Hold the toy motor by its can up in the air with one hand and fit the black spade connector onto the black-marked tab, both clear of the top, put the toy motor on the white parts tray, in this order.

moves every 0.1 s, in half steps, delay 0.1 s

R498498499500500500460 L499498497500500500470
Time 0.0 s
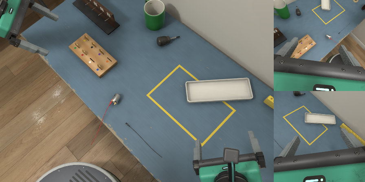C567 R543651281514562577594467509110e531686178 L434641354573568490490497401110e315653358

R504504500496498500460 L507502493500506500500
R514514504489494498460 L518510486502514501500
R522526509482490498479 L531518477502524501500
R523536512476486497500 L542524470503532499500
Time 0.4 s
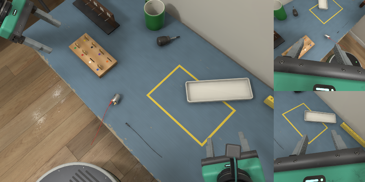C567 R545653282513566574594467513059e532685178 L437642352572568486483498402080e317654358

R514540516472484496500 L547528466503538499500
R499540516470482495500 L545528467502538501500
R487538518470482495500 L542528467502538501500
R472538518472484496500 L538528469504538500500
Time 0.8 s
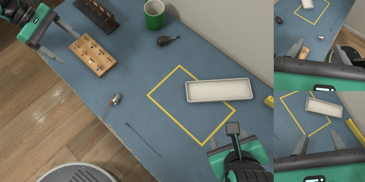C567 R547662286506580560590469532059e537679182 L447649345565569468456499410080e330660361

R462536519473486497500e519474533 L537528471504538500500
R459530517476486497500e523464524 L535528475503538499500
R462522512482488498500e522464518 L532528475502538501500
R467518508487492499500e513478517 L531528477502538501500
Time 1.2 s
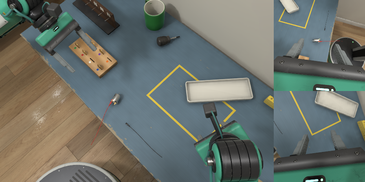C567 R540670290503590544585475547059e541673189 L456655339553570452432501426080e344664362

R478510505491496499500e507492516 L530526479504538500500
L529528480504538500500
L525528483502538501500
L524528484502538501500
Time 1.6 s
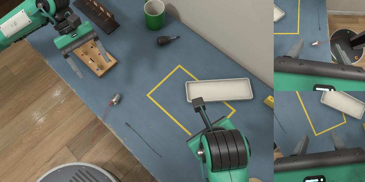C567 R536672291502592539583477550059e543670191 L462661335537571441414502449080e358666362

L521528485504538500500
L519528488504538500500
L518528490503538499500e550486499
L517528492503536499500e542466508
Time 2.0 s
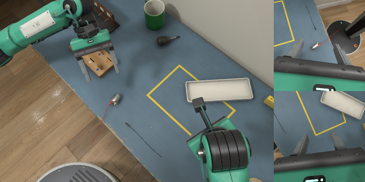C567 R536672291502592539583477550059e543670191 L467668332518573434403502476080e370667361

L513528494504536500500e539452513
L510526495503538502500e542448512
L511526497502538501500e544450509
L510528499503538499500e543448506
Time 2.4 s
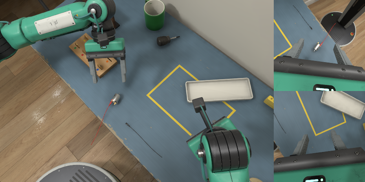C567 R536672291502592539584477550059e543670191 L470675331498574433400502504080e379658363

L507528500503538499500e546448503
L505526503504536500500e549454497
L504526505504534500500e545458495
L501522506503530499500e541462495
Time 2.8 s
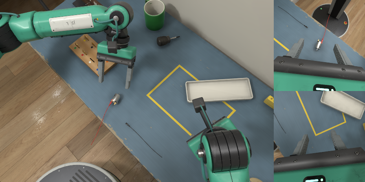C567 R536672291502592539584477550059e543670191 L472681331480576438405501532080e388647364

L500516504503524499500e532470494
L500512504503518499500e528478494
L499508502500512500500e520488494
L497502501500504500500
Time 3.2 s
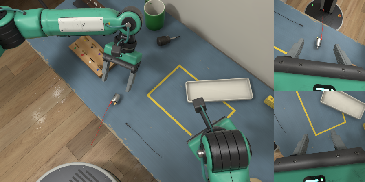C567 R537672291502592539584477550059e543670191 L473685332469576443412500548080e395640363

hold
hold
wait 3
R496496500 L497498498
R494496499
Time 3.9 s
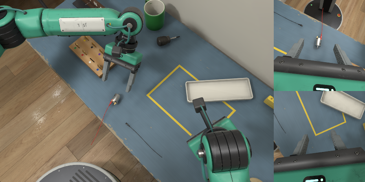C567 R537672291502592539584477550059e543670191 L473685332469577444412500548080e395640363

hold
L496498500
hold
L497502498500500500464
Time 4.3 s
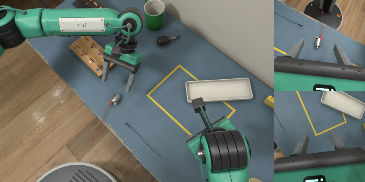C567 R536671290502592539584477550059e543670191 L473685332469577444412500548080e395640363

L495516492e503496499
L493534489e500496500
L488550485e498510499
L487560483
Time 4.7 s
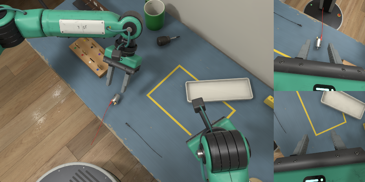C567 R536671290502592539584477550059e543670191 L472689331469576444412500548044e395639363

L488558485
L492546490
L494530494501502498500
L497518498
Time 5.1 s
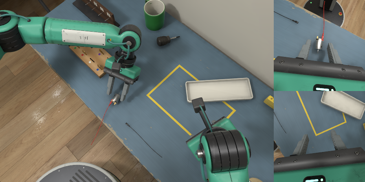C567 R536672290502592539584477550059e543670191 L470702328469576443412500548044e394645362

hold
hold
L498498499500500500460
L498498499500500500460
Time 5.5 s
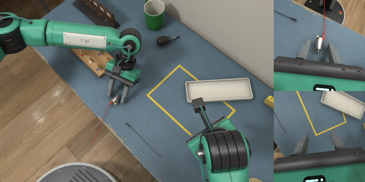C567 R536672290502592539584477550059e543670191 L470703328469577444413500549044e394646362

L497498501500500500460
L496498500500500500477
hold
L498498499
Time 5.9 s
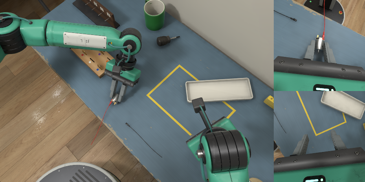C567 R536672290502592539584477550059e543670191 L470703328468577444413500549023e394646362

hold
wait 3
R497498501500500500496 L498482499
L502464501500498500500
L506458501501490503500
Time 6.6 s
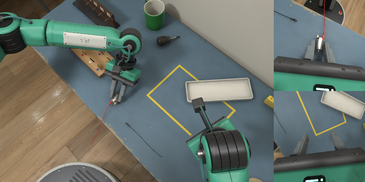C567 R536672291502592539584477550059e543670191 L470702328468577444413500549023e394645362

L508460503500480507500
L512464503498472511500
L515468502498468511500
R498498499 L518472502498466511500
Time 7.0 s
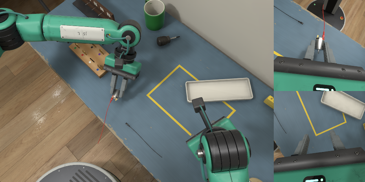C567 R536672291502592539584477550055e543670191 L473693328474575439406495534023e393642363

L520472506500466512500
L523474505500466512500
L525476506500466512500
L526478507498466511500e509486501
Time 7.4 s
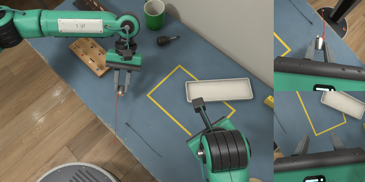C567 R536672290502592539584477550055e543670191 L478688329484573433401486509023e393640364

R498500496 L528478508498468511500e510486499
R501506479494496499500e507484481 L531478507500466512500
R500516462487492499500e515464465 L531480507500466512500
R479528458478486498500e520454472 L531482507500466512500
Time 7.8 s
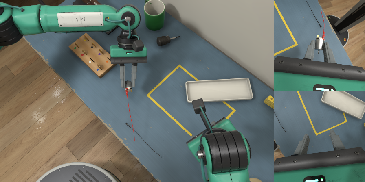C567 R536672289502593537583478551055e544669189 L484684331493571430403478488023e394637364

R452536468473484497500e519456496 L531482510500466512500
R428534490476486497500e515470528 L532484513500466512500
R412528513478488498500e514474561 L534484514500466512500
R408522527481488500500e512470578 L535484512498468511500
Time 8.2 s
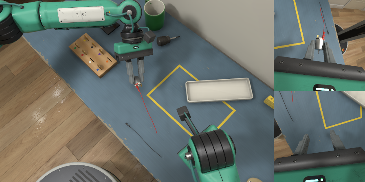C567 R528680283501598521577486563055e548660187 L491681333504571430412470464023e395635363

R408518534484490499500e510466586 L534484510498466511500
R407516536487492499500e504468592 L534484510500466512500
R407514539489492498500e496472597 L533482511500466512500
R410512543489494498500e491470601 L533482511500466512500
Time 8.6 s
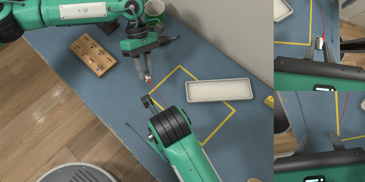C567 R508685289501600508572493570055e550653205 L500678336515572432427462444023e397632363

R411510544490494501500e484468601 L532484513500466512500
R419508539493494500500e482468590 L532482513500466512500
R433508531493496500500 L530482512501468510500
R449504525 L528482508501470510500
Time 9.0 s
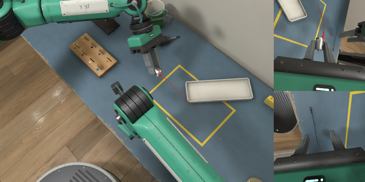C567 R490687298502600501568498573055e547647226 L507674339526573437447456427023e399629362

R465502518497498501500 L524484508499476509500
R480500509 L522482507500484504500
R492500502 L518484504501492503500
L511488502
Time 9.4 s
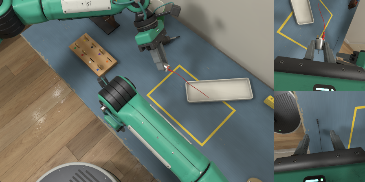C567 R482688303502600498567500574055e543647235 L513671341532575442464453420023e402625361

hold
L498498499501500498500
hold
hold
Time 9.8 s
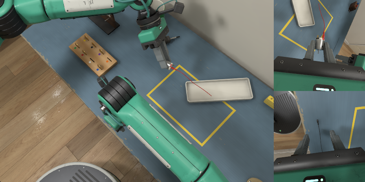C567 R482688303502600498567500574055e543647235 L515670341532575443465454419023e403625361

R498512499500500500467
R497528501
R496544500
R493552500
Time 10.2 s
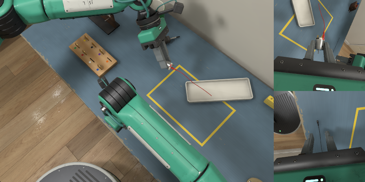C567 R482692303502600498567500574022e543649235 L515670341532575443465454419023e403625361

R493550500
R496540500
R498528499501498498500
R498518499
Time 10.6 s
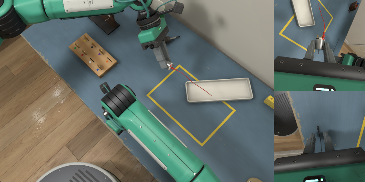C567 R481702303502600498567500574022e541654234 L515670341532575443465454419023e403625361

R498506499
hold
hold
hold
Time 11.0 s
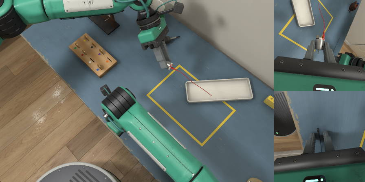C567 R481704303502600499566500575022e541655234 L515670341532575443465454419023e403625361

hold
R498500499
R498502499
R499504497
R499504497
R500506496
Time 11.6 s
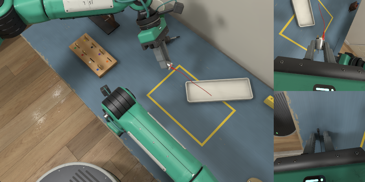C567 R481705303502600499566500575022e541655234 L515670341532575443465454419023e403625361

R500506496
R498498499
hold
hold
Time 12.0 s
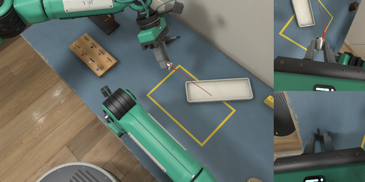C567 R481706303502600499566500575022e541655233 L514670341532575443465454419023e403625361

hold
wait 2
R498498499500500500478
hold
hold
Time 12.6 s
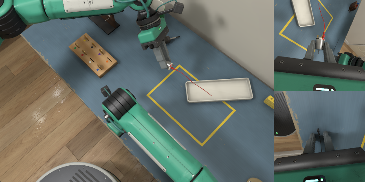C567 R481706303502600498566500575014e541655233 L515670341532575443465454419023e403625361

hold
hold
hold
R501490498 L498496499496496502500
R501480498 L499494497490494505500
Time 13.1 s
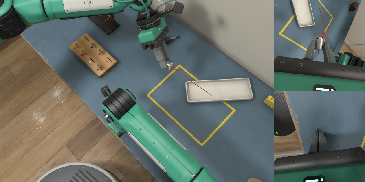C567 R481706303502600498566500575002e541655233 L515670341532575443465453419023e403625361

R506468501 L499492494483490508500
R512462503504500500500 L500490493476486511500
R524456508518498497500 L500488496473482514500
R533454511531494496500 L500488496472482515500
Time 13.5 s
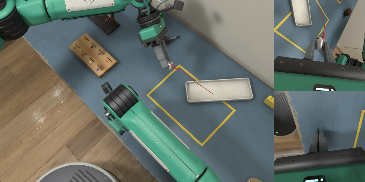C567 R484699303502600501566498575002e542652233 L515668341533569435476440424023e404626360

R541454514536492495500 L501486494470482514500
R547456515538494496500 L501486494470482514500
R554456520538494496500 L500486496472482515500
R558458520538494493500 L502486497472482515500
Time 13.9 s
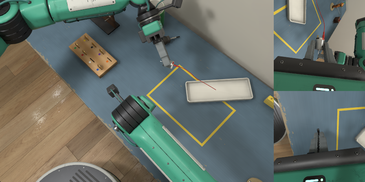C567 R495688307505595532562472574002e549648218 L516666340535556425496421439023e404631360

R562460522538492493500 L502486497470480514500
R563462523538492496500 L502486497470480514500
R562462525538494496500 L502486497470482514500
R564464526539494494500 L502486497470482514500
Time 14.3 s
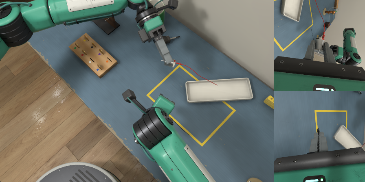C567 R508680313506582557557451566002e552647202 L517663339541543420513410459023e403635360

R565466529539494494500 L501486498472482515500
R559468530538494496500 L501484498472482515500
R556468531539494494500 L502486497470482514500
R551472532539492494500 L503488499470480514500
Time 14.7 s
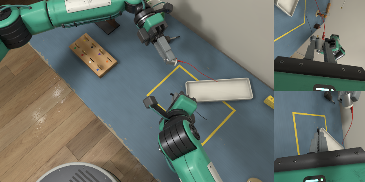C567 R522674320505563578552431551002e552649190 L518660339548530418528406482023e400638361

R547474534538492496500 L502486501470480514500
R539474536536494495500e495516485 L503484499470482514500
R529476537538494493500 L503486499472482515500
R522480537536494495500 L500488500473482514500
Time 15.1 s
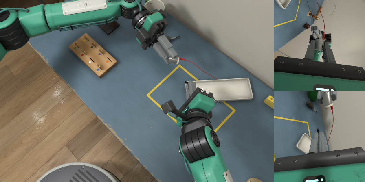C567 R530669326503542591547419536002e551651186 L519658339556519420539408505023e397641362

R512484534533494497500 L499490502480488509500
R505486529528496496500 L497496501491494504500
R497492527518498497500e483546523
R494496525e487534528 L497498498500500500500
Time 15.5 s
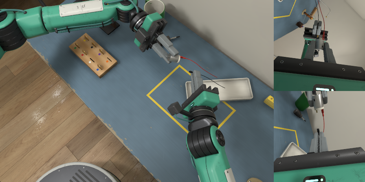C567 R533666334500520598544412518002e548659187 L519657339561514422543412519023e393643363

R493496515
R495496504
hold
hold
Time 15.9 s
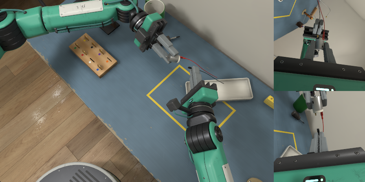C567 R532666336500519598543412517002e546664190 L519657339561514422543412518023e393643363

hold
hold
R482494514497496501500
R470488526496492502500
R471488524 L497498501
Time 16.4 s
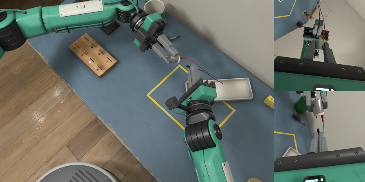C567 R530665338498520598544412519002e547663192 L519657339561514422543412518023e393643363

R480492513500496500500
R485494505
R492494502500500500500
hold
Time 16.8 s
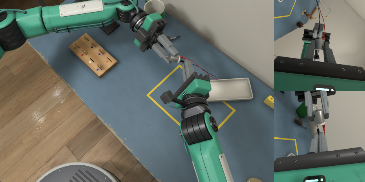C567 R527664341496520598544412520002e547662196 L519657339561514422543412518023e393643363

hold
hold
hold
R497498498
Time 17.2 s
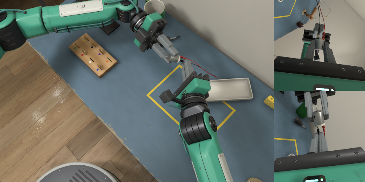C567 R527664341496521598544412520002e547662197 L519657339561514422543412518023e393643363

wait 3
R497498498
hold
R494498499
R493496500
R491496499
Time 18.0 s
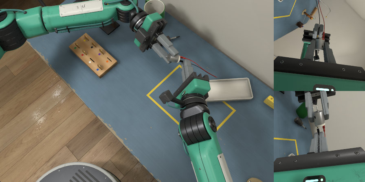C567 R526664341496521598544412520002e547662196 L519657339561514422543412518023e393643363

hold
R494496499500498500500
hold
hold
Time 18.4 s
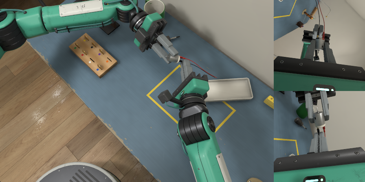C567 R526664341496521598544412521002e547663197 L519657339561514422543412518023e393643363

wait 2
R491496499
R488494500
R486492500
R483492501
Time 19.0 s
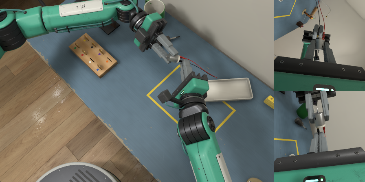C567 R525663341496521598544412521002e547663197 L519657339561514422543412518023e393643363

R479490499
R478490501
R477488500
R476488501
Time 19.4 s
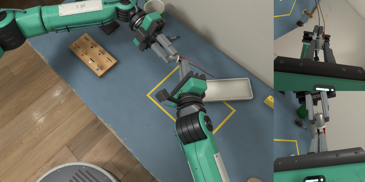C567 R524663341497522598544412521002e546664197 L519657339561514422544412518023e393643363

R477490500
R481492500
hold
hold
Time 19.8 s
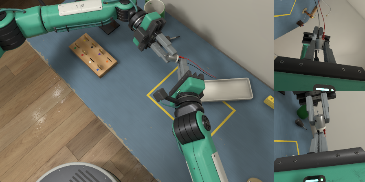C567 R523662341497522598544413521002e546664198 L518657339560514421544412518023e393643363

R488494500
R496496500
R499500497
R501502498
R503502499
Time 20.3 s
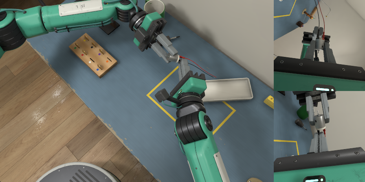C567 R524663341496521598544412521002e547663197 L519657339561514422543412518023e393643363

R503500499
R501500498
hold
hold
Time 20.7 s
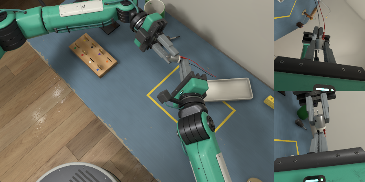C567 R525663341495520598544412521002e547663197 L520657339561514422543412518023e393643363

R498498499
R497498501498502499510
R496496500498502499505
hold
R497498498
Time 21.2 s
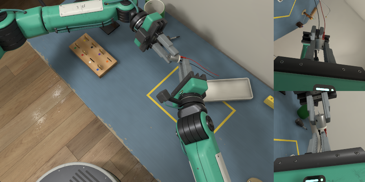C567 R525663341496521598543412521004e547663197 L519657339561514422543412518023e393643363

hold
R499498490
R500496481
R503496473
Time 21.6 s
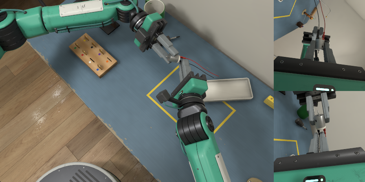C567 R525663340496521598543412521004e547663195 L519657339561514422543412518023e393643363

R505496470
R503496480
hold
hold
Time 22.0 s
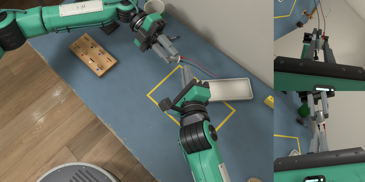C567 R526663335496521598544412521004e547662191 L519657339561514422543412518023e393643363

hold
hold
R499496483500500500533
R503492464500500500540
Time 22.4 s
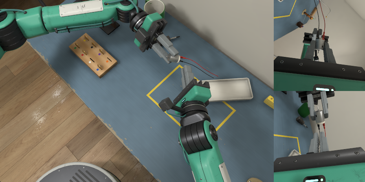C567 R526663335496521598544412521004e547661191 L519657339561514422543412518023e393643363

R502484444500504504540e502484452
R496476431498510511530e498490442
R485468422496516518500e494496442 Le508494498
R479462421493520522500
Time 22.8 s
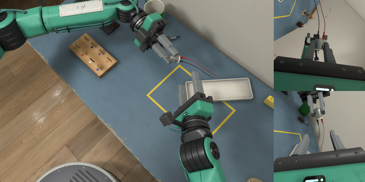C567 R526659322499522597550415520055e547659181 L519657339561514422543412518023e393643363

R480462426494518520500
R483470437494516517500
R488478452494512513500
R490482468496508510500 L498498499
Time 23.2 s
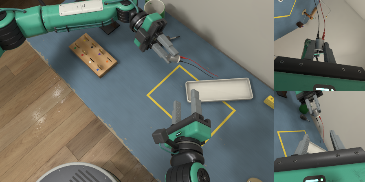C567 R523652307509527596563424516055e546657169 L519657339561514422543412518023e393642363

R493490484 L499504497508502498500
R496496495499502502500 L503510495518504497500
R498498499500502500500 L507516493527504495500
L508520491533506492500
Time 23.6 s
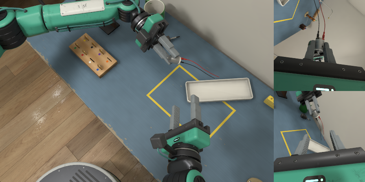C567 R522651304510529595567427515055e546655166 L520659338560520423542410510023e394641363

L508520491535508493500
L510518492536508495500
L511518493538506493500
L513516491536506492500
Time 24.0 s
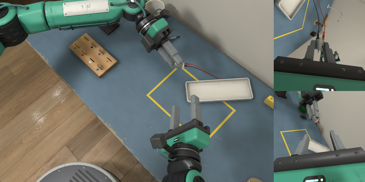C567 R522651304511529595566427515055e546655166 L523664337557537427537409483023e398636362

L513516491536506492500
L513516491535506493500
R497498498 L511514493536506495500
L511514493538508493500
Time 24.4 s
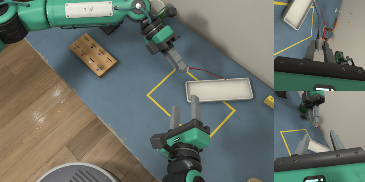C567 R522651304511529595566427515055e546655166 L526668335556552436531415458023e401631361

L513512491536508492500
L511516493535506493500
L512514496535506493500
L513514494536506492500
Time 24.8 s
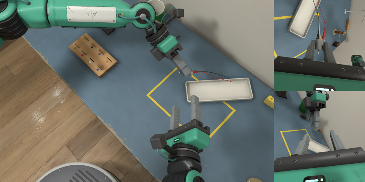C567 R522651304511529595566427515055e546655166 L530671334556565449523428435023e404625360

L513514494536506492500
L510516495538506493500
L509518496538506493500
L509520496535506493500e522464483
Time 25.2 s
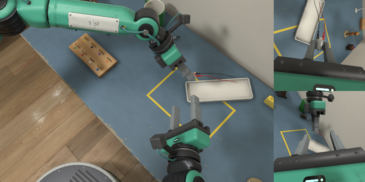C567 R522651304511529595566427515055e546655166 L533675333558573465516447416023e407619358

L511522497535508493500e526468481
L511522497538508493500
L508524498538506493500
L506526499536506492500
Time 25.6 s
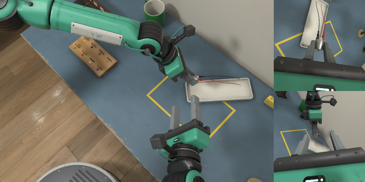C567 R522651304511529595566427515055e546655166 L536681333560578482508471405023e412611354

L506528499535506493500
L506532499535506493500
L504542500524504496500
L503548499511502497500e526524485
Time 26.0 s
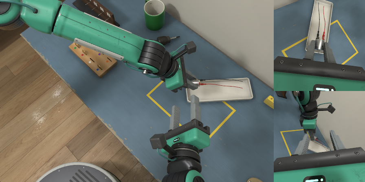C567 R522651304511529595566427515055e546655166 L537688333564577498503496400023e419602348

L500544500e509540501
L497530501e504536505
L496514500e502524504
Le501514503
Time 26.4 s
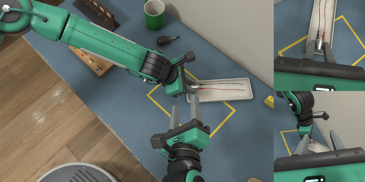C567 R522651304511529595566427515055e546655166 L538696333564577500502498400023e422607346

hold
hold
hold
L501498498
L506500499501500498500
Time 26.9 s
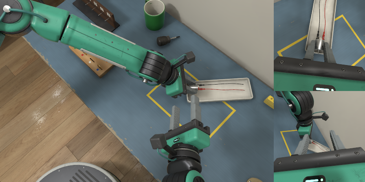C567 R522651304511529595566427515055e546655166 L538696333564576500502498400023e422608346

L508502498
L508502498501502498500
L504504498
L498508499
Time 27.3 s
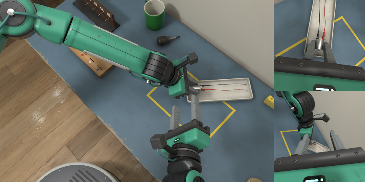C567 R522651304511529595566427515055e546655166 L540697332565576500501498400023e423610346

L497508501
L497508501
L497510501
L497510498
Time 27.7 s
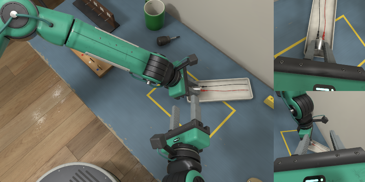C567 R522651304511529595566427515055e546655166 L541700332565576500501498400023e423611346

L497506498
L497504498
L496504500
L497504498
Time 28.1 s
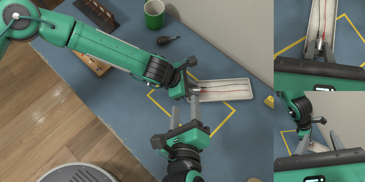C567 R522651304511529595566427515055e546655166 L541701332565576500501498400023e424612345

L498504499
L497504498
L497498498
hold
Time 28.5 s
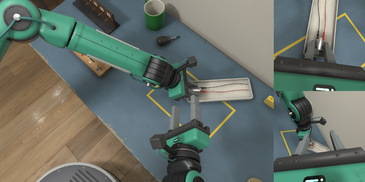C567 R522651304511529595566427515055e546655166 L541702332565576500501499400023e424613345

hold
hold
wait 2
L496498500500500500510
L496498500500500500507
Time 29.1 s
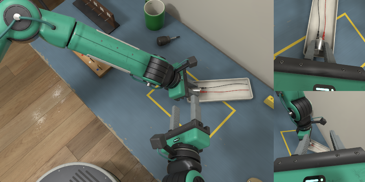C567 R522651304511529595566427515055e546655166 L541702332565576500501499400023e424613345

hold
hold
L497492498
L496480500
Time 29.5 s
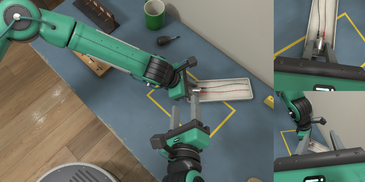C567 R522651304511529595566427515055e546655166 L540702332565576500501498400030e424613345

L491464499
L479446499500500504500
L466434498500500512525
L453434496499500516500
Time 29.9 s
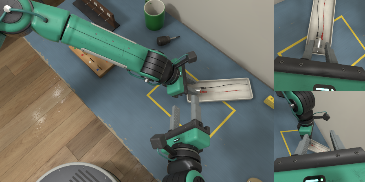C567 R522651304511529595566427515055e546655166 L538694332563578500501498400030e422608347

L448440496498500518500
L459454498500502514500
L472470499501502510500
L487484499
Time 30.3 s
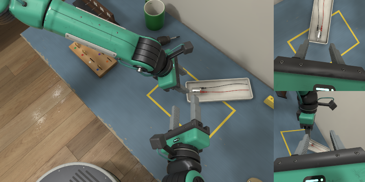C567 R522651304511529595566427515055e546655166 L529683332554584500501499400055e415598349

hold
hold
hold
hold
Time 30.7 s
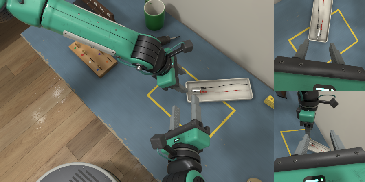C567 R522651304511529595566427515055e546655166 L528681332553585499501499400055e414597350

hold
hold
hold
hold
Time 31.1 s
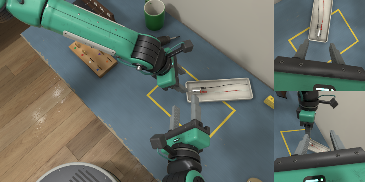C567 R522651304511529595566427515055e546655166 L528682332553585499501499400055e414597350

L497498498
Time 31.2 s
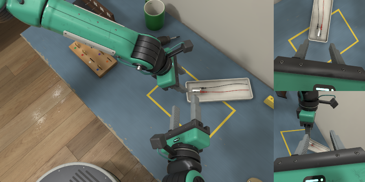C567 R522651304511529595566427515055e546655166 L528682332553585499501499400055e414597350

done
